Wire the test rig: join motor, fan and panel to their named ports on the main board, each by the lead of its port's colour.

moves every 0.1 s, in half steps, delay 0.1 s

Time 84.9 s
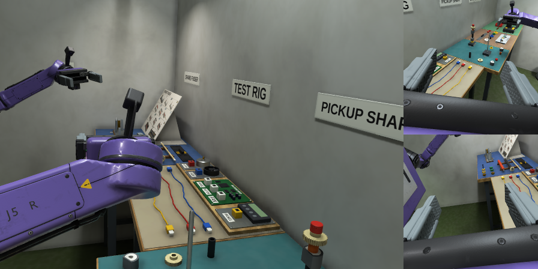C512 R463535393463507593593501536094e415546294 L407517518572507431431513429094e299556531

hold
B505500499
B518500498
B535500497
B548500495
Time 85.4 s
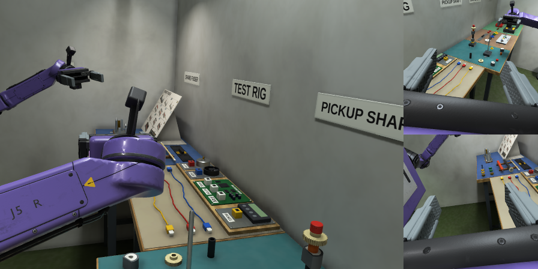C512 R465534393464507593593501536094e417546295 L409517519572507431431514429094e302556532

B553500494
B550500494
B538500496
B521500497
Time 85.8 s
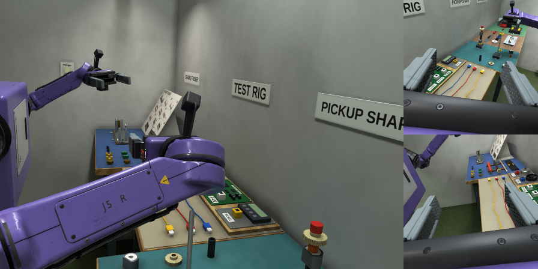C512 R486535400465507593594502535094e434546301 L432518527571507430430513430094e321556541

hold
hold
hold
hold
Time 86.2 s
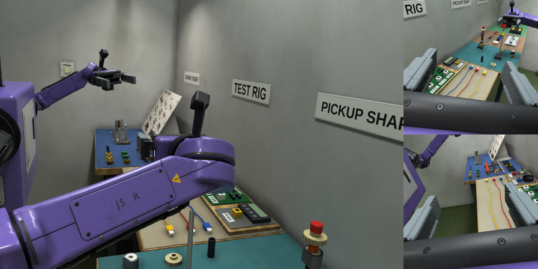C512 R487535401465507594594501535094e438546303 L434517527571507429429514431094e327556543

hold
hold
hold
R505500512487500495493 L509518505512502507493
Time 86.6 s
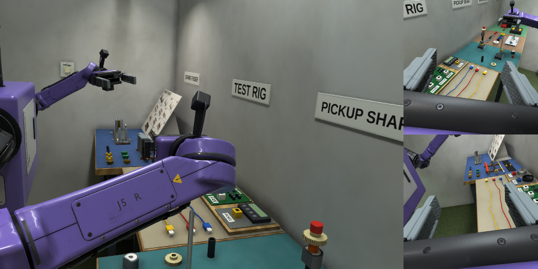C512 R488535401465507594594501535094e438546303 L435517528571507430429513430094e327556543

R512502527470500488480 L525542512527502517480
R525508550449500481500 L547574522545504530500
R532516570431500476487 L565596531560504540487
R538524585422502472500 L576610536568504547500
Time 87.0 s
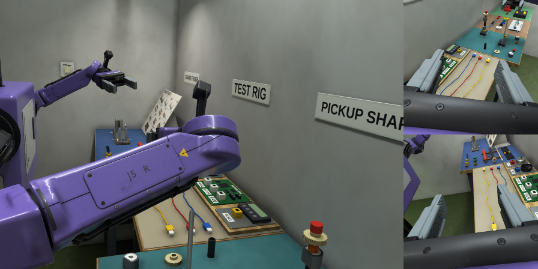C512 R490536405466524591594501535061e442541304 L438524529568523431427517434062e329552545

R543532592418502470488 L582616538573504550488
R543542595419502469500 L584618538573504550500
R545552596419502469489 L586618539574506548489
R543562595419502469500 L584616538574506548500
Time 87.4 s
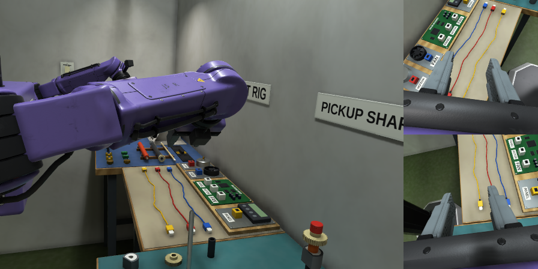C512 R496541419473564572594502534038e454517314 L451541535555563445420521443038e340537553

R543570592421502470500 L584616538574504548500
R542580590421500470500 L581614536574504548500
R539590586420500471500 L578614536572504547500
R537600578421500470500 L573610534572504547500
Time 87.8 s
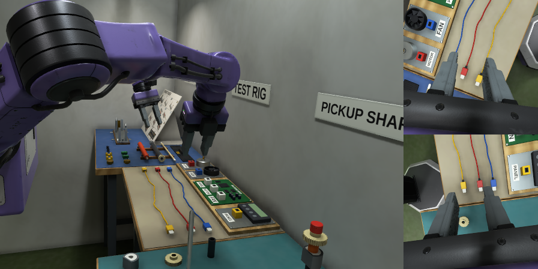C512 R502551433485591538594502533038e464497338 L464559540534590474413519454038e359523556

R534606571422502471500 L566610534571504546500
R531612560425502470500e502494719 L557606529570506543500e651462455
R526618551425502470500 L549602527568506542500e645478448
R522624539427500471500 L539596524566506541500e640494441
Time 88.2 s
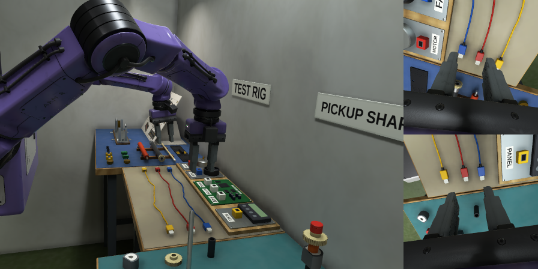C512 R508567444499600498595502532038e468490371 L474576545510599508408512462038e382514551

R518624529430500473500 L530590521563504539500
R514616517439500478500 L521580516557504534500
R509602509449500481500 L514566512548504529500
R505580503460500485500 L507548508536504522500
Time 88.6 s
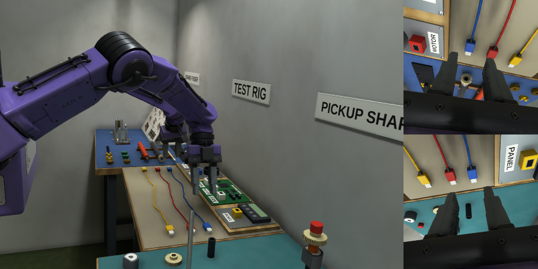C512 R511586448511592462595501531038e466498401 L478590549490591539406504467038e403513542

R503558499472498489500 L502534505525502516500
R501534498 L498520503516502509500
R499518497493500496500
L500502500
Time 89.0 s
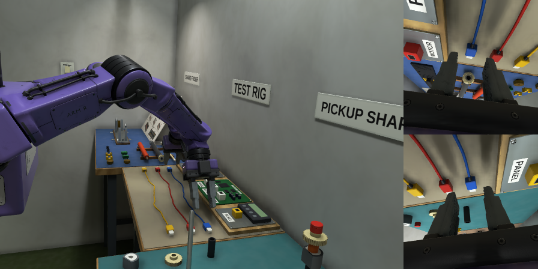C512 R511595449517584449595500532038e464509413 L479596550483584552405500469038e412515536

hold
R500500500
hold
R500502500500500500489 L499502502500500500489
R503512495 L495514509e498514508
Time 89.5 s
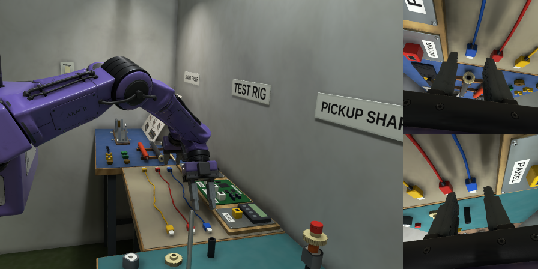C512 R511596448517584449595500531038e464510413 L479596550483583553405500469038e413515535

R507526488498500499500 L493530517
R509540480 L490542526
R511546476 L489548528
R509540475 L491540525
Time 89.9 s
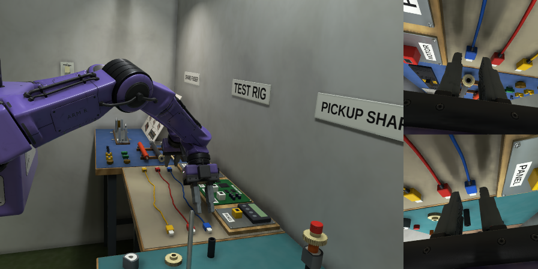C512 R512599447517584448595500531027e465511413 L478599552483583553405500469027e413517536

R506530481 L493530517
R503518486 L496518511
L497508505
hold
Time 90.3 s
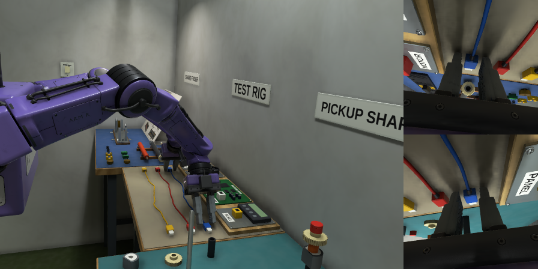C512 R513604444517584448595500531027e466513412 L477604555483583553405500469027e412520537

R500500500500500500473 L500500500500500500473
R500500500 L500500500
hold
hold
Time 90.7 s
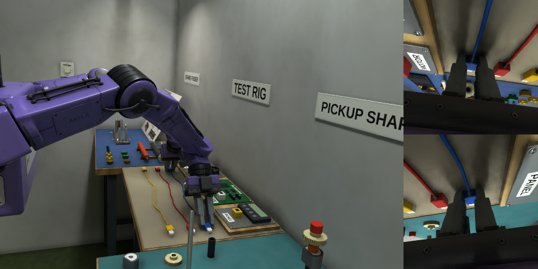C512 R513604444517584448595500531016e467513412 L477605555483583553405500469017e412520537

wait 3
Re515508485
Re527518472
Re537528461
Re538534460
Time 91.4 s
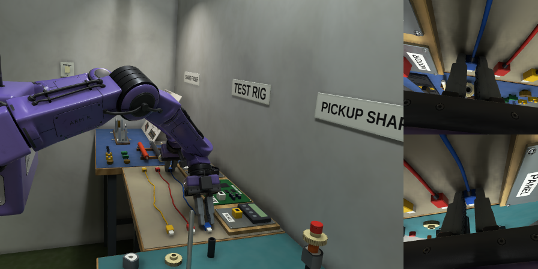C512 R513604444517584448595500531016e468514410 L477605555483583553405500469017e412520537

R502486501502504501500 L502484501497496501500e497496501
R503460502503510502500 L504460500496490500500e496488500
R509426505510524503500 L511424501490474497500e496478495
R515392510519542503500 L518392501484456491500e501466487
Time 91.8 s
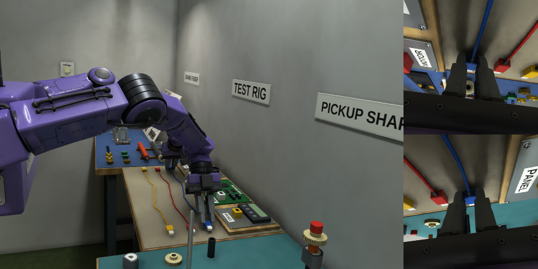C512 R514602444515584448596500529016e473518405 L477602555482584551406500467017e412520538

R522372519526560503500 L527370501477440487500e514456471
R531362526533574502500 L537364500473428483500e526450453
R534368537539580499500 L548368497470420476500e536454440
R540380547544584495500 L556380494469414469500e543466435
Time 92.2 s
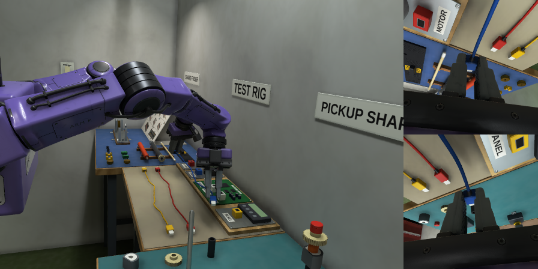C512 R517583447500591458600499498016e472512402 L481583556474590534420500439017e413514534

R540400556545584489500 L563398489470414463500e545472427
R540420564546584482500 L566418484473416458500e542470425
R536442571546582475500 L572436478477420451500e532458422
R533460580547580469500 L574452470483422445500e515442424
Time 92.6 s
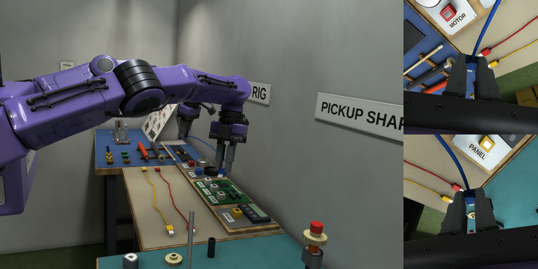C512 R523567455492598483589499455016e472511401 L490569554481598509456499410017e420509524

R527478588546578462500 L573470467487422438500e497424427
R521494594547574453500e514486458 L569488467491422433500
R515514597546570446500e511484460 L561512468497426427500e469408423
R508532596545564436500e506484469 L551532469503432424500e467412415
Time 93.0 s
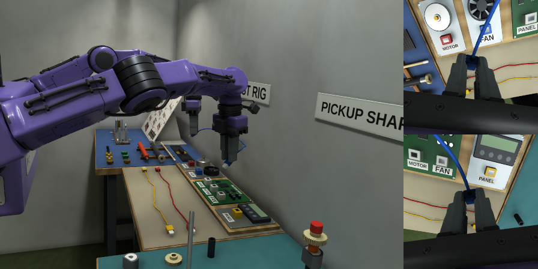C512 R528564468510599506563498422016e473509397 L502564549512599500495501400017e422499512

R502548583543552430500 L539552471510444421500e467426420
R493562567540538428500 L523564476514458421500e466442449
R486570550536526426500 L507576483518470423500e456464517
R482576536532514431500 L493584487521480429500
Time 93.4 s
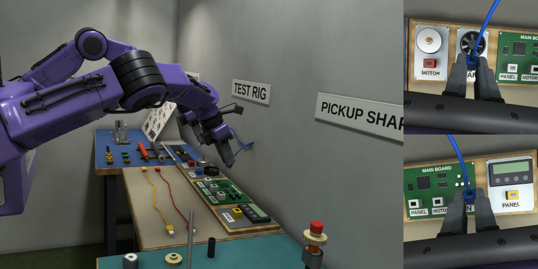C512 R529571480548586517536498407016e474507394 L509571544550586512524499403017e417487501

R480578523527506435500 L485584490522486436500
R481566517520502447500 L485568490519492449500
R483552509515500460500 L490544490514496458500
R491532504511500476500 L498518492
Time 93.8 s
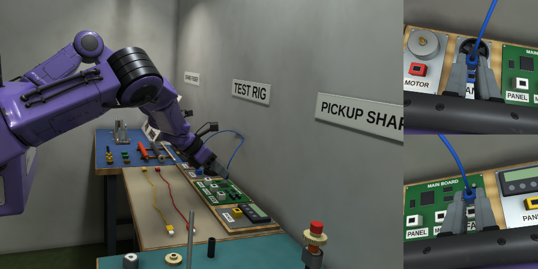C512 R527582484574562524531499405016e471506398 L507584543573564524531501405017e407489521

L499506493
R498506499503500495500 L500500496502500492500
L499502497
hold
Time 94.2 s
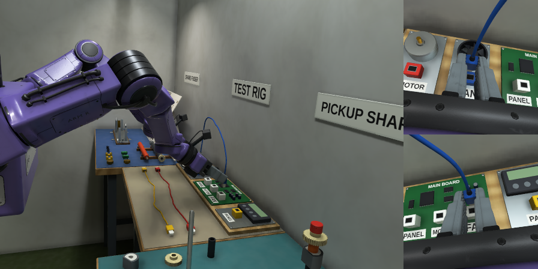C512 R526585484579555526531500405016e470507401 L507585542579556526531500405017e403497533

hold
hold
hold
hold
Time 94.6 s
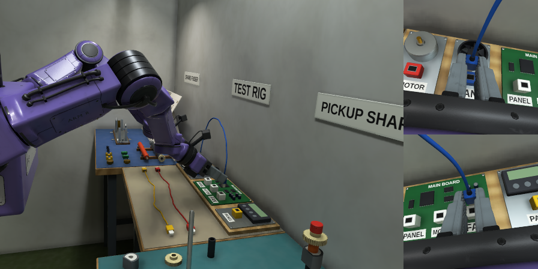C512 R526585484579555526531500405016e470507401 L507585542579555526531500405017e403497533

hold
hold
R495512502 L498510492499500502500e507500495
R491524504499498502500 L497522485e514506496
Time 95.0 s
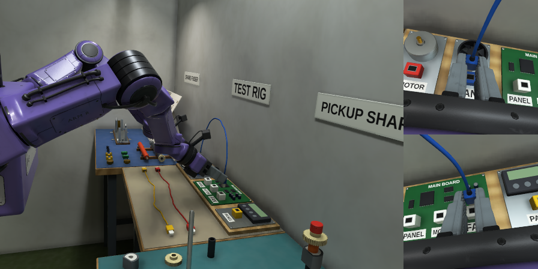C512 R526585484579555526531500405016e470507401 L507586542579555526531500405017e403497533

R491530504 L497530485e514512499
R495530504 L499530490e511518504
R498530503 L499530497e510520508
R499532502 L498530499498500499500e510522508
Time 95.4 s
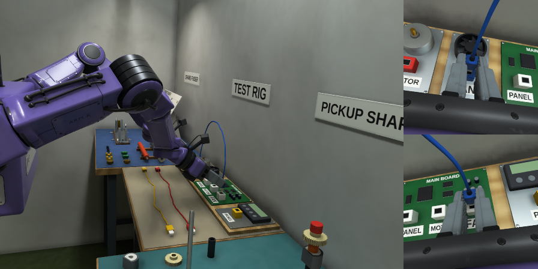C512 R525589485579556526532500405016e471509403 L507590540579556526532500405017e405499533

R500536500501500503500 L500536500497500501500e514526508
R503542499500500504500 L503540499498500503500e516526504
R504548500498500508500 L504546500499500506500e521524500
R506550501 L504548500498500508500
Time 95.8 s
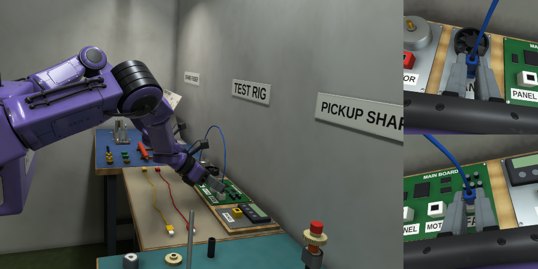C512 R525593485579555527532501405016e471512404 L507593540579556526532500405017e406502534

R506550501
R505540503
R503524502497500505500 L502522501497502505500
R502508501499500502500 L500508500499502502500
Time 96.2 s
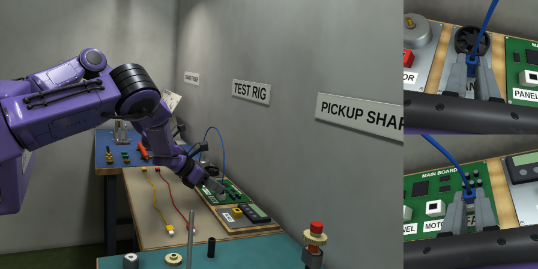C512 R525594485579555527532501405016e472514405 L507595540579555527532500405017e408504535

R500502500498500499500 L498500499
R500496500 L498496499500500500500
L498494499
hold
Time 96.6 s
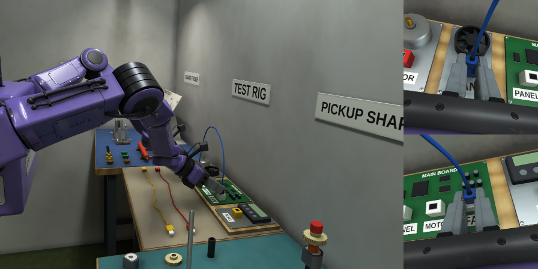C512 R525594485579555527532500405016e471512404 L507595540579555527532500405017e406503535

hold
hold
hold
R500496500501500498500
L498498499
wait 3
L498498499500500500500
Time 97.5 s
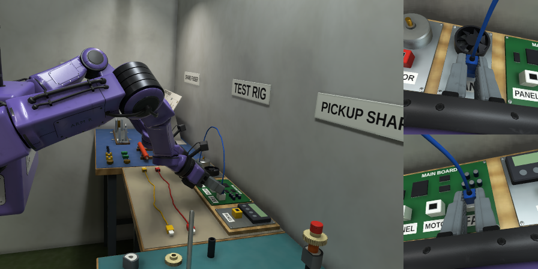C512 R525594485579555526532500405016e471512404 L507595540579555527532500405017e406503535

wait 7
R500496500501500498511 L498498499500500500511
hold
hold
hold
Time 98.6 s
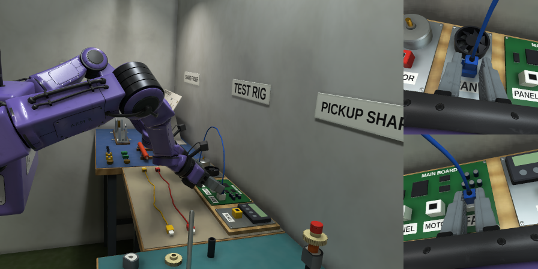C512 R525594485579555526532500405016e471512404 L507594540579555527532500405028e406503535

hold
R498498499
R495500497500500500510 L498500499500500500510
R483490490494494503500 L482488495504506505500
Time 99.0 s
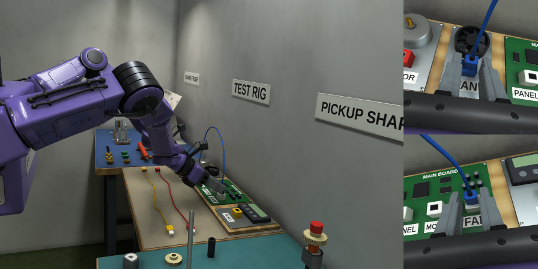C512 R525594485579555527532500405038e471512404 L506594540579555527532500405028e406503535

R464478482484488507500 L463474489507514513500
R445466467469474515500 L439462487516526529500
R432458453452462524500 L424456485524538548500
R431462443440452531500 L415460492531548560500
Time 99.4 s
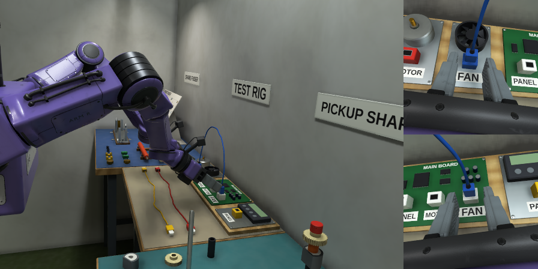C512 R519591482575560527539493408037e471508402 L501591539576560523524506403038e403498534

R436468435433448534500 L414466498534552567500
R442478431432446536500 L418474507535554570500
R448484430432444536500 L420482513535554570500
R456492427432444536500 L424490517534554571500e535474371
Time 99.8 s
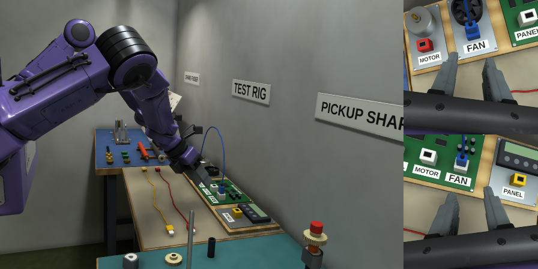C512 R510586472557580520564473428037e469497392 L488586538558580517491527404038e402481515

R461498426430444536500 L429496520534554571500e539494393
R466508426429444536500 L435504523535554572500e545510411
R469512428429444536500 L440510526535554572500e549522424
R474520431429444536500 L445518524536554571500e554532432
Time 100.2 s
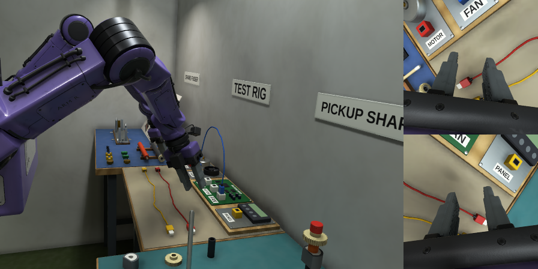C512 R504585461538593502586466462037e469494387 L478586541531593519454533418038e407478497

R479526436429444536500 L451526523536554571500e555540446
R485532441429444536500 L458532522536556571500e552544465
R490536449432446536500 L465536522535554570500e549546486
R494536462439450532500 L476536519531550563500e543546501
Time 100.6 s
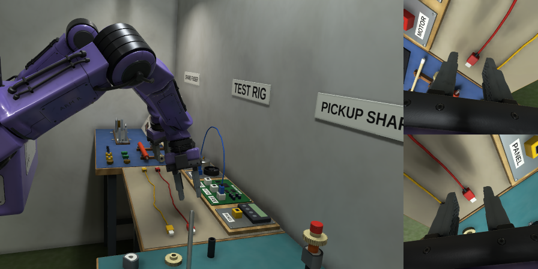C512 R501589451523594476597476500037e468496392 L470590544503594533422523442038e415483488

R497534473445456529500 L482534515526542556500e537542507
R498530483456466521500 L490528510522534542500e530536512
R500524488466474516500 L493522508517526532500e522528514
R499514493479484509500 L497514505512516520500e512518511
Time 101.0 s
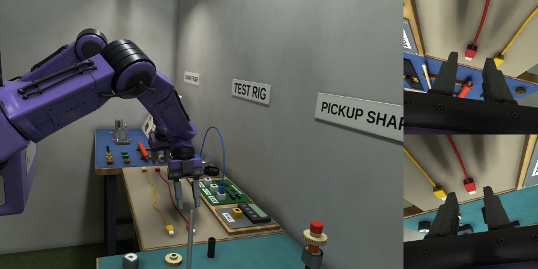C512 R500595446517587454596495527037e467502403 L467595547486587547407505463038e421490489

hold
hold
hold
hold
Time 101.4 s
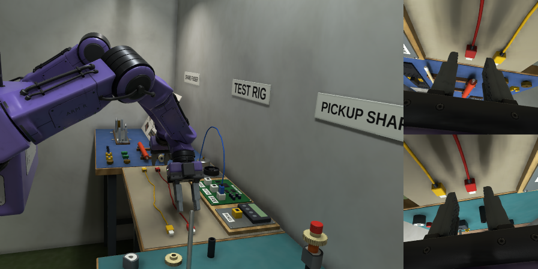C512 R500596446517584449595500532037e466505407 L467596547482584551405500468038e423492490

R501514494500500500489 L496512507500500500489e501504514
R505528487 L493526517e503508527
R507540479 L491540525e508516534
R509544475 L491546529501502498500
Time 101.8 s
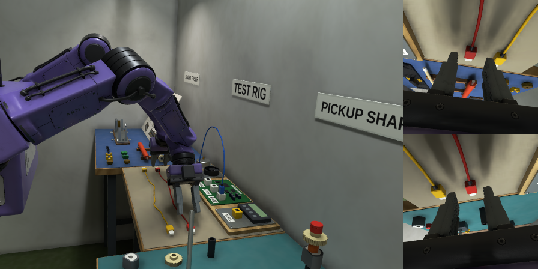C512 R501598445517584449595500532037e466505407 L466598548482584551405499468038e423492492

R507540479 L491540525
R505530482 L493530517
hold
R501508494 L497508505
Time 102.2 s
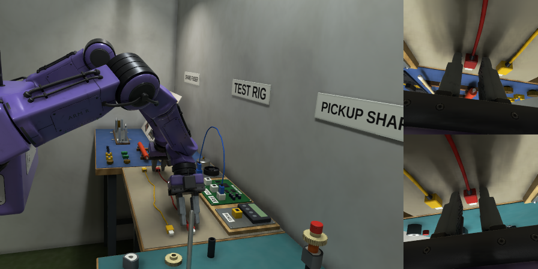C512 R502604441517584449595500532026e468508406 L465604552483584551405500469027e425496495

hold
R500502500500500500473 L499500502500500500473
R500500500
hold
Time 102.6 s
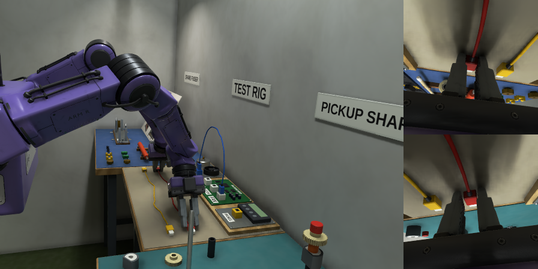C512 R502605441517584449595500532017e469508406 L465605553484584552405500469017e425496496

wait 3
Re508506490
Re522520478
Re533532466
Re539544458
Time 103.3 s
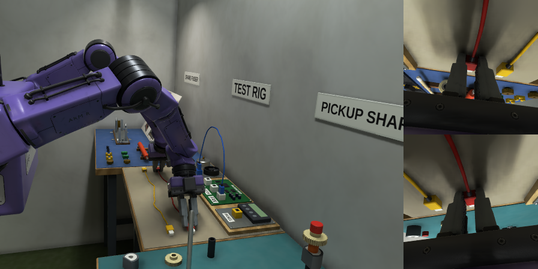C512 R502605441517584449595500532016e470509405 L465605553483584551405500469017e425496496

Re538546457
R502484501502504501500 L503484499498496499500
R505462503504510500500 L506460501496490500500
R514428508510524503500 L515428506490476497500
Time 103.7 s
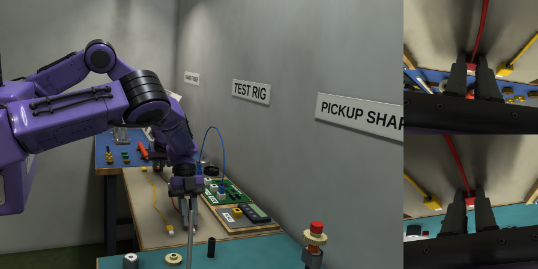C512 R502604441517585450595500531016e475515398 L465604553483584551405500468017e425496496

R522402514516540504500 L522402510485462494500
R532384525523554504500 L533384514481448489500e466478552
R540378531528562504500 L544378515476438485500
R549380543532568500500 L557382520472430480500
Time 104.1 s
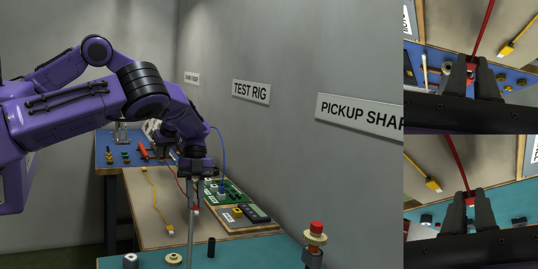C512 R506590444505589455599500511016e476512395 L469590554477588541413501450017e421492500

R555388553536574497500 L565388523472426476500
R559400567541576493500 L572400526471424470500
R560414577543578489500 L578414528474422465500
R558430589544578483500 L578432529475422459500
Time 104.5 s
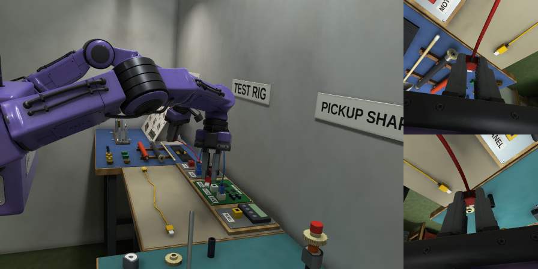C512 R514572452493596473596500473016e475510395 L479572557478596518439501421017e419494509

R553446598543576476500 L576448528479424456500
R545466609544576470500 L569466529482426451500
R535480618543574464500 L563480526486428447500
R525496624542570457500 L557496525492430441500
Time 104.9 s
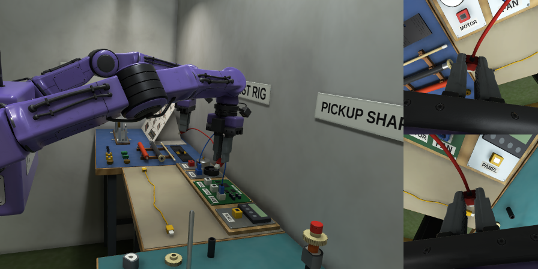C512 R522564467499600498577499436016e474512399 L490565561497600501476500403017e420502517

R514510627542566450500 L551508524498432437500
R507526623541560443500 L542526519504440431500
R500540615540554435500 L532542520509446427500e453428478
R493558599540542428500e497510514 L519560515514456421500
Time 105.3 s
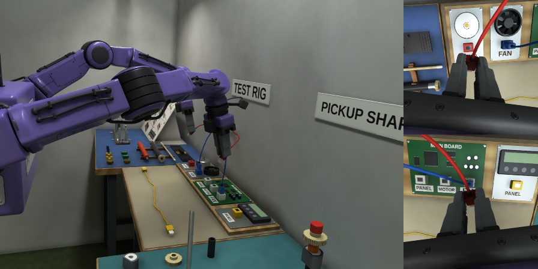C512 R525566485527595513549498413016e473513402 L499566565530595503511500401017e415495518

R484574578536532422500 L506576515521466418500
R480582557534518423500 L492582510523476421500
R476580539530510430500 L485580503523484430500
R477568524522502444500 L485564498519490444500
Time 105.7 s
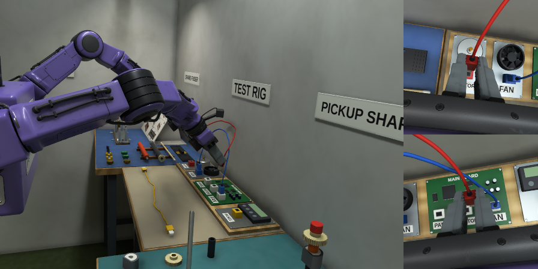C512 R524576496564574521532499405016e472515405 L501578567564574519529499404017e406489522

R481552514517500457500 L489546496517496457500
R488534505511498472500 L493524496512498470500
L497512496
hold
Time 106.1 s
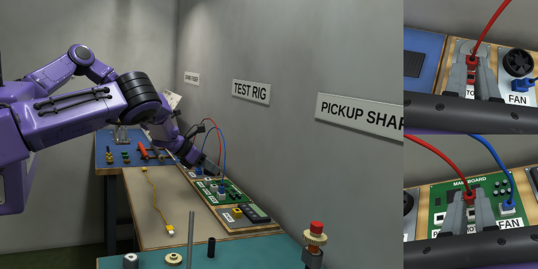C512 R521584499579555526531500405016e470517409 L499585567578556526532500405017e391501542

R498502499
hold
hold
hold
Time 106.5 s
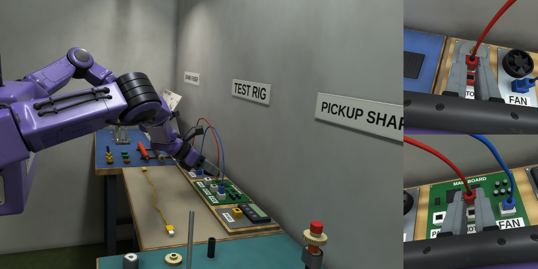C512 R521585499580553527532500405016e470517410 L499585567580554527532500405017e389504545

hold
hold
hold
hold
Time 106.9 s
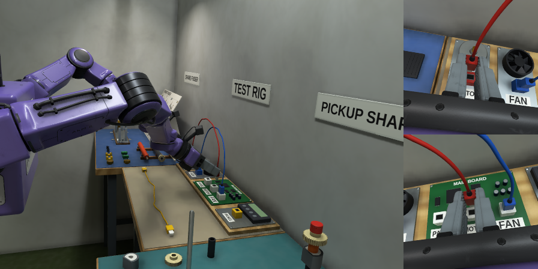C512 R521585499580553527532500405016e470517410 L499585567580554527532500405017e389504545

hold
hold
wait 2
R495514504499500502500 L498510492
R492526507498500503500 L497520485
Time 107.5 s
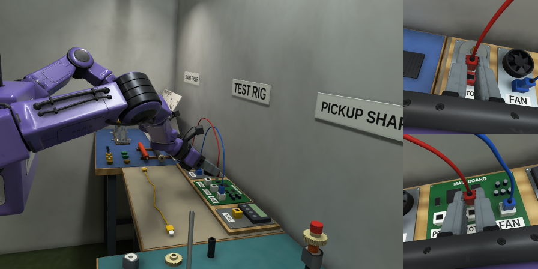C512 R521585499580554527532500405016e470517410 L499585567580554527532500405017e389504545

R492534507 L497528485
R493532505 L499528490
R497530501 L500528496
R498530499 L501530498
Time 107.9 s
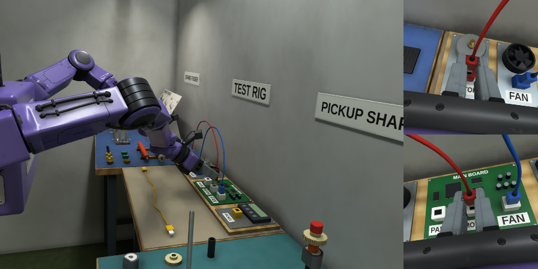C512 R520590500579555526531500405016e469520411 L498589565580554527532500405017e390506546

R500536500499500502500 L500536500
R502542501 L503540499501502503500
R504548500499500506500 L503546502499502506500e522518498
R506550501498500508500 L503548502
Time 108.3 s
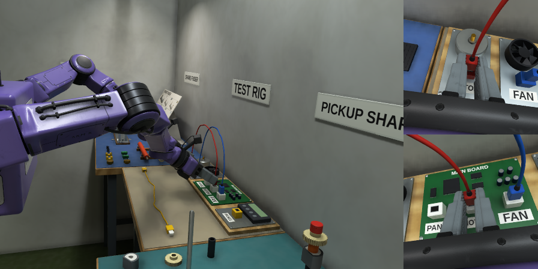C512 R520593500580554527531500405016e469522412 L499593564580553527532500405017e391510547

R506550501 L505546503495500509500
R506538501 L503536502
R503524502497500505500 L502520501497500505500
R502510501498502503500 L500506500500500500500
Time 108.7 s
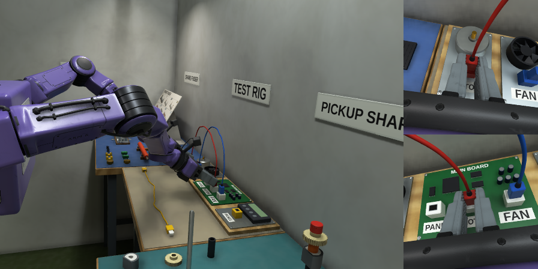C512 R520594500580553527532501405016e469525413 L499594564580553527532500405017e392511547

R500502500497502501500 L498498499
R500498500 L498494499501502498500
R500498500498500499500
R500498500500500500500
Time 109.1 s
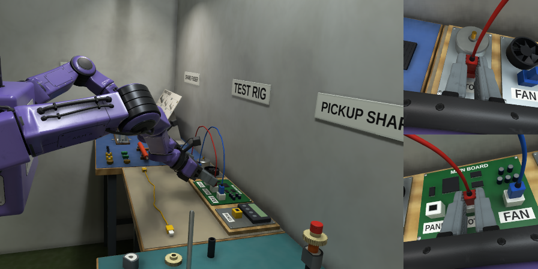C512 R520594500580553526531500405016e469523413 L499594564581553527532500405017e391511548

hold
hold
hold
L498498499500500500500
hold
hold
hold
R500498500 L498498499
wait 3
R500498500500500500511 L498498499500500500511
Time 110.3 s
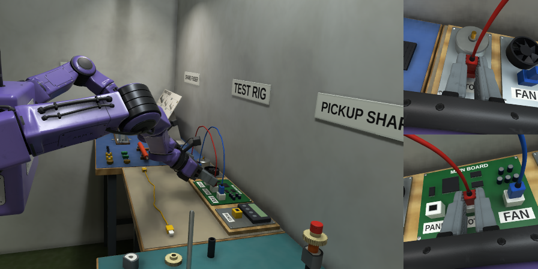C512 R520594500580553526531500405016e469523413 L499594564580553526531500405017e390511548

hold
L498500499
hold
R500500500500500500510 L500502500500500500510
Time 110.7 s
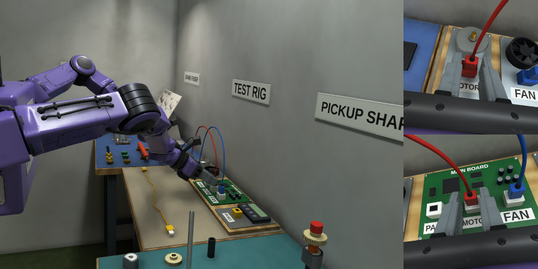C512 R520594500580553526531500405027e469523413 L498594564580553526531500405028e390510548

R488492493496496503500 L489492496503502504500
R470480483488490505500 L468478487507508508500
R448470466475480511500 L443466475514520524500
R430460445459466521500 L422458463522534542500
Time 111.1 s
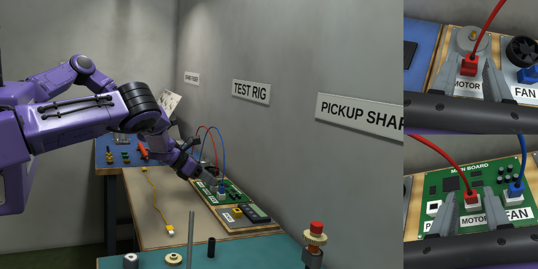C512 R519593499579555527533499405037e469521412 L497594564580554526530501405038e389509547

R421462424443456528500 L410460459528546557500
R420464410436448533500 L406464459532550566500
R426474399432446536500 L405472461535552570500
R428482394431444537500 L407480462536552571500
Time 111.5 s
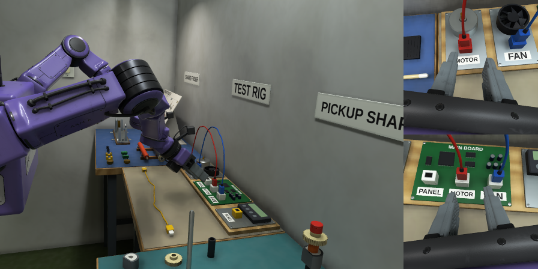C512 R508588490567570525551481416037e471509402 L485588558570569518507519402038e388490536

R436490389430444536500 L411488462535554572500
R440496386430444536500 L416496462535554572500e551450366
R445502385430444536500 L422504464535554572500e554470374
R449510385431446537500 L426510464537554573500e556486382
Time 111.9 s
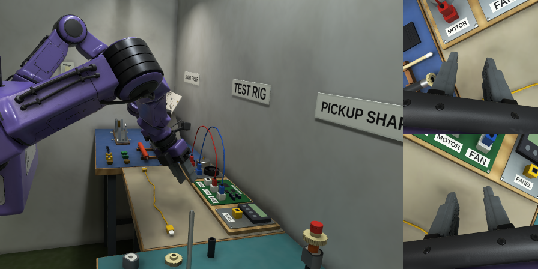C512 R497585473546588513577468445037e472501390 L472585552546587517471533410038e395477515

R456518389431446537500 L432518467537554573500e563500386
R462522395429446536500 L439524470537554573500e566514393
R468530405429444538500 L447530475535556572500e572528398
R473534416429444538500 L456536480534556571500e572542407
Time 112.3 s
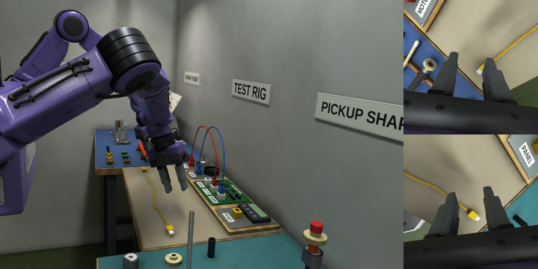C512 R490587456529595491594470481037e472498386 L461587546517595526435531430038e404475497

R481536435433448534500 L466538488532552566500e566546431
R488536452442454530500 L476538494529544559500e556546458
R493532467452464524500 L485532498524536548500e542538482
R497526480464474519500 L491524500519528536500e531530497
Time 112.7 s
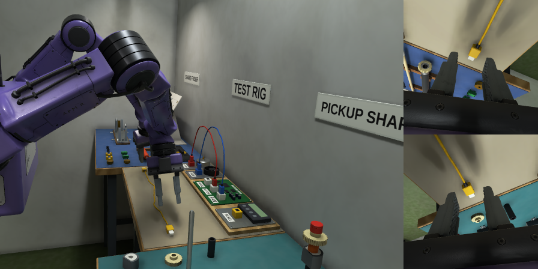C512 R487592445518591463598488517037e470499393 L455593544493591541411513456038e414482486

R499518490475482511500 L495516502512518523500e519518503
L498508499507510513500
L500504500
hold
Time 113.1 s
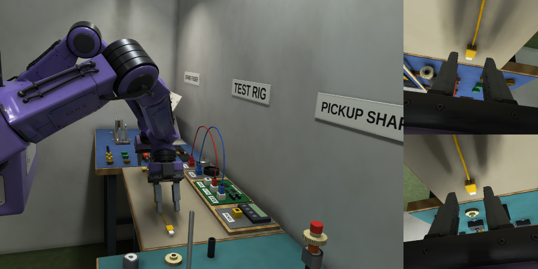C512 R487596442516586451595500530037e469502400 L454596544484585550405501469038e418485485

hold
R501502498500500500489 L499502502500500500489
R502512492 L495512509e503504515
R506526485 L493526517e508510527
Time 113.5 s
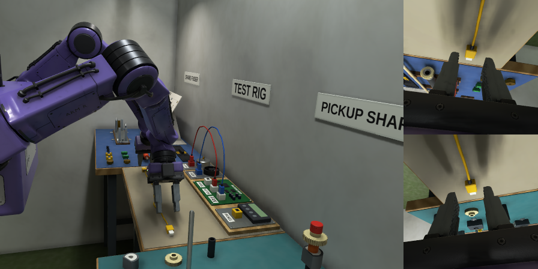C512 R487596442516585450595500530036e468502401 L454596544484585550405500469026e418486485

R508538477 L492538523e514518533
R509544475 L492544527e519524527
R508540477 L494538524e519524520
R505530482500498500500 L495530518e514518512
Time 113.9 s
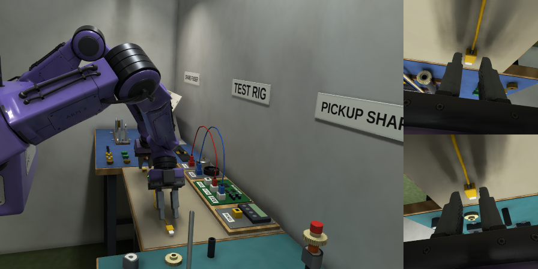C512 R488601440516585450595500530026e470504400 L453601547483585550405500469027e420488490

hold
L497508505
R499502497500500500500
R501500498500500500473 L499500502500502500473
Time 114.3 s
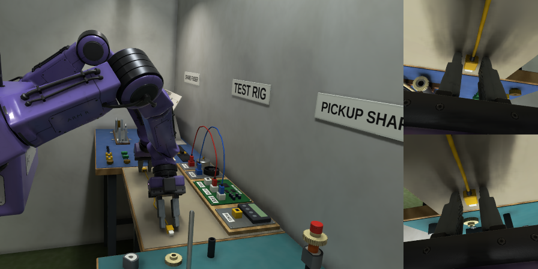C512 R488605438516585450595500531026e471506399 L452605549484585550405500469027e422490491

hold
R500500500
hold
hold
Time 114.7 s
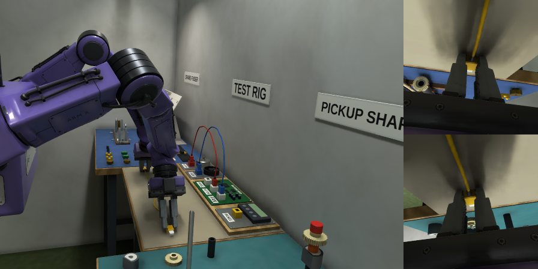C512 R488605437516585450595500531016e471506399 L452605549484585550405500470017e422490491

hold
R503476502502506501500 L504478500498494499500
R511452504505514503500 L512452500497486498500
R526418507512528502500 L527418501490470494500
R539396512519542503500 L540396502483456493500
R555384517523554504500 L558384503479444488500e461474558
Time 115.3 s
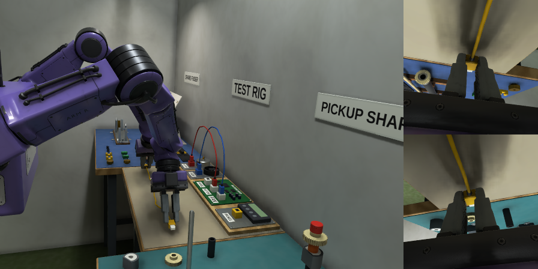C512 R490599438513587452597500526016e471504396 L453599550482586548407500464017e419488493

R567382523528562504500 L571382503476438486500
R578390528531566501500 L586388502474434481500
R590396532534570496500 L598398500472432476500
R600408535536572493500 L612408491473428471500
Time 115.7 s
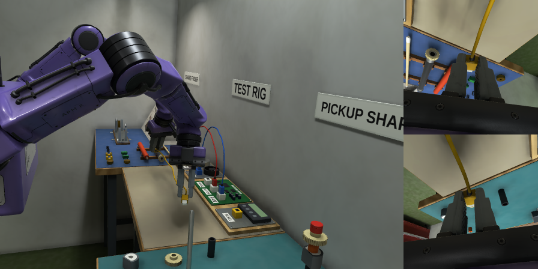C512 R499582441498593462600500496016e471499389 L463582550476592531422501437017e414485501

R605418538539574487500 L621418485476426466500
R607434539542576482500 L627434472477424460500
R607448539543576476500 L631448458480424454500
R599464536545576468500 L629466441482424449500
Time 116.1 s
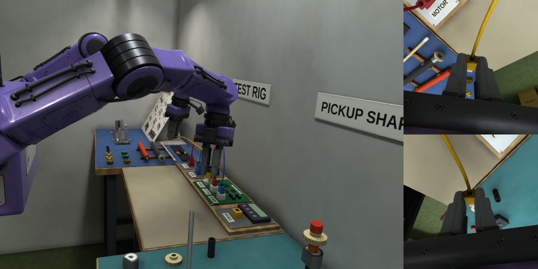C512 R514568447492598484591500458016e473501386 L481568548484598510452501412017e418491507

R589480533544574462500 L624480425485426444500
R576496528543572455500 L616498411491428438500e504474431
R566512525543568448500 L606512403496432434500e500462397
R553530520542562441500 L592530405503438429500e495460378
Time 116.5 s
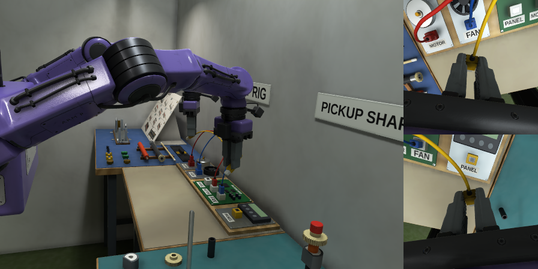C512 R529564452508599506567499426016e475502381 L500564538510599499490500400017e420492504

R539544517540554433500e490474456 L576544412509444422500
R523560513537540429500 L553560429514456421500
R508568511534528427500 L532572447519468421500
R494576506532516431500 L510578465522478428500
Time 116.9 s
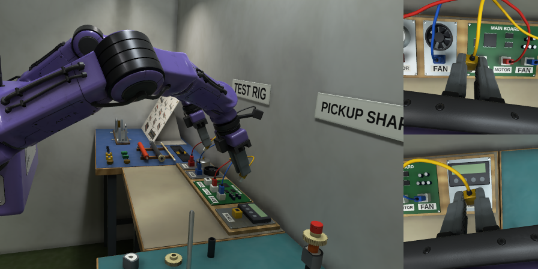C512 R537569454544588517539498408016e474500374 L514570523546588509521499402017e419487487

R485578503527508435500 L497580476525484434500e488510617
R482568504523502446500 L491566483522490444500e496530639
R482556504517500457500 L489552487518494455500e503542623
R488536505514498471500 L492530489511498467500
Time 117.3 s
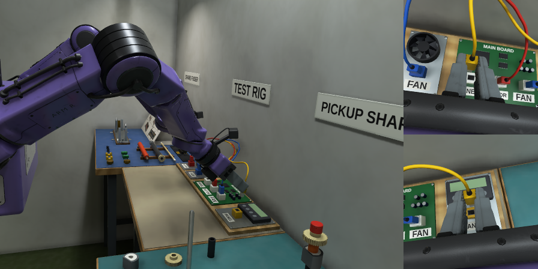C512 R537581454573564523531499405016e473498376 L516582518573565524531500405017e417487497

hold
hold
R498502499502500497500
hold
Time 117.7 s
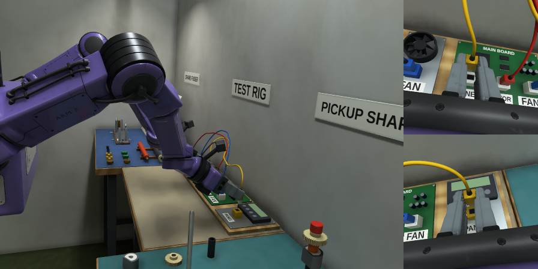C512 R536585455581553527532500405016e475501379 L515586517581553527532500405017e418491507

hold
hold
hold
L500502500
R496510503499500502500 L499510493499500502500
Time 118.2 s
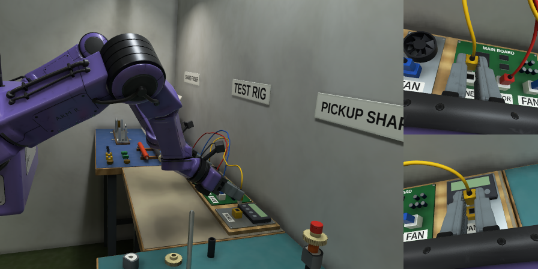C512 R535585455581552527531500405016e475501379 L515586517581552527532500405017e418491507

R494520506498500503500 L500520488
R494528506 L501526487
R498530503 L500528491
R499530502 L500530496
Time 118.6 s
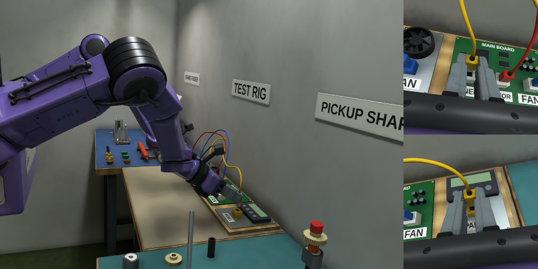C512 R535588455580553526531500405016e475502380 L515588515580553527532500405017e419493507

R500532500 L499532497
R500536500499500502500 L500536500499500502500
R502540501498500503500 L502540501498500503500
R504546500497500505500 L503546502498500508500
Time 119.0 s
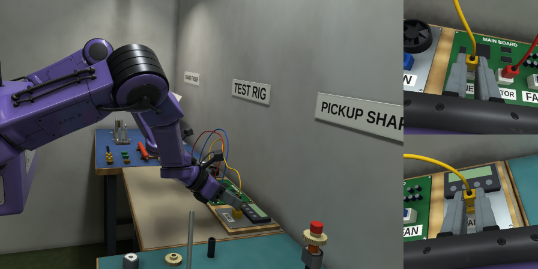C512 R535593455580553526531500405016e476505381 L515593515580553527532500405017e421496508

R506546501498500508500 L505548503
R506544501 L505546503497500510500
R506538501 L505536503
R504524500496498507500 L503522502499502506500e501500494
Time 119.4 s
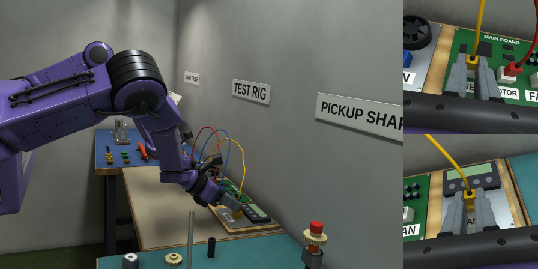C512 R534594455581552527531500405016e478508383 L515595515581552528532500405017e423499509

R503510499498498503500 L502508501499502502500e495490493
R500502500499498502500 L500500500500502500500e494488494
R500498500 L500496500e494490499
R500496500500500500500
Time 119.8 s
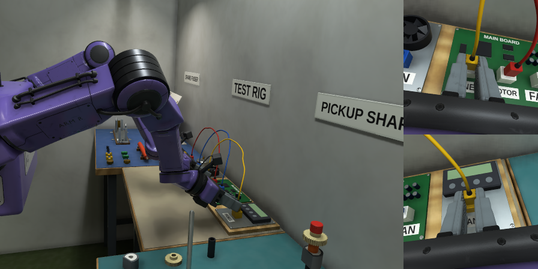C512 R534594455581552527532500405016e477507382 L515595515581552527532500405017e423498508

hold
hold
L500496500501500498500
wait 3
R498498499500500500500 L498498499500500500500
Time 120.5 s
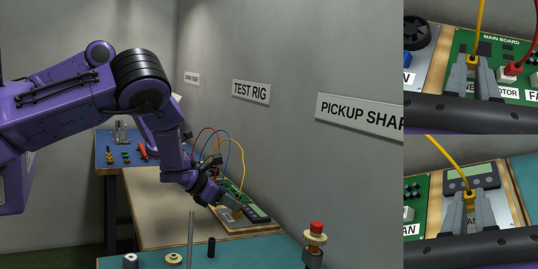C512 R534594455581553527532500405016e477507382 L515595515581552527532500405017e422497508

hold
hold
hold
R498498499500500500511 L498498499500500500511
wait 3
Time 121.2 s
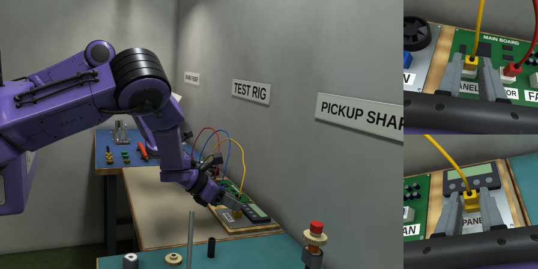C512 R534594455581553527532500405027e477506382 L515594515581552527532500405028e422497508

R498502499500500500510 L498502499500500500510
R485492494 L484490496501500498500
R467476486499500497514 L465474490501500498514
R441454474 L437452486
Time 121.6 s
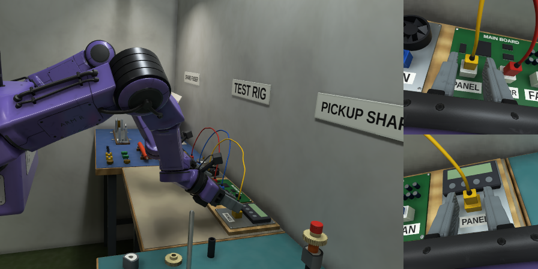C512 R534594455581553527532500405037e477506381 L514594515581552527532500405038e422497508

R420434463501500498540 L411434483500500500540e437424495
R409420450500500500540 L396422486500500500540e416412495
R407414441500500500513 L390414492500500500513e401410493
R421420440 L402422498
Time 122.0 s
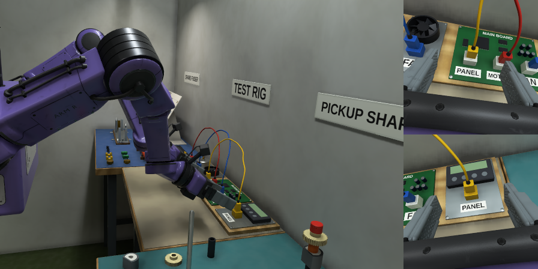C512 R524586451581552527532500405091e473498376 L503586512581552527531500405092e414487508

R440432448 L420434504
R462454465 L448456503
R481476480 L473476503
hold
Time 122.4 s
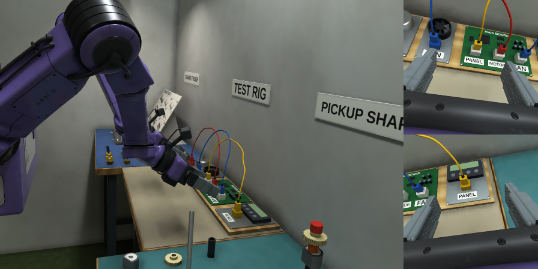C512 R513574442581552527532500405094e466488366 L490575512581552527531500405094e400476508

hold
hold
hold
hold
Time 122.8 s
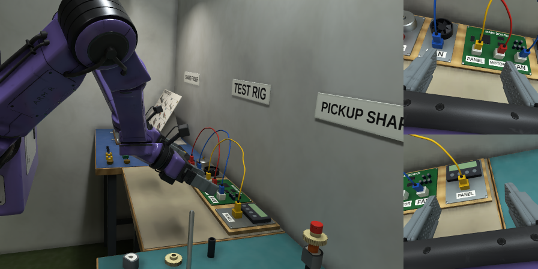C512 R512573441581552527532500405094e465487365 L489574513581552527531500405094e398475508

hold
hold
hold
hold
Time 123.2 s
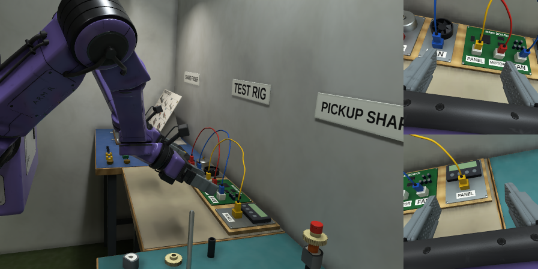C512 R512573441581552527532500405094e465487365 L489574513581552527531500405094e398475508

hold
hold
hold
hold
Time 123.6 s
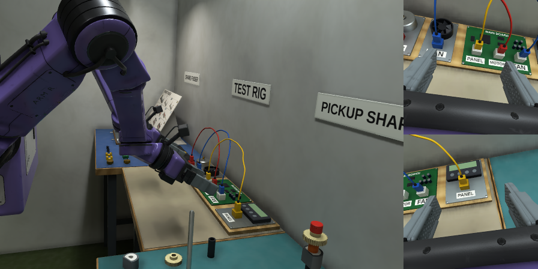C512 R512573441581552527532500405094e465487365 L489574513581552527531500405094e398475508

done
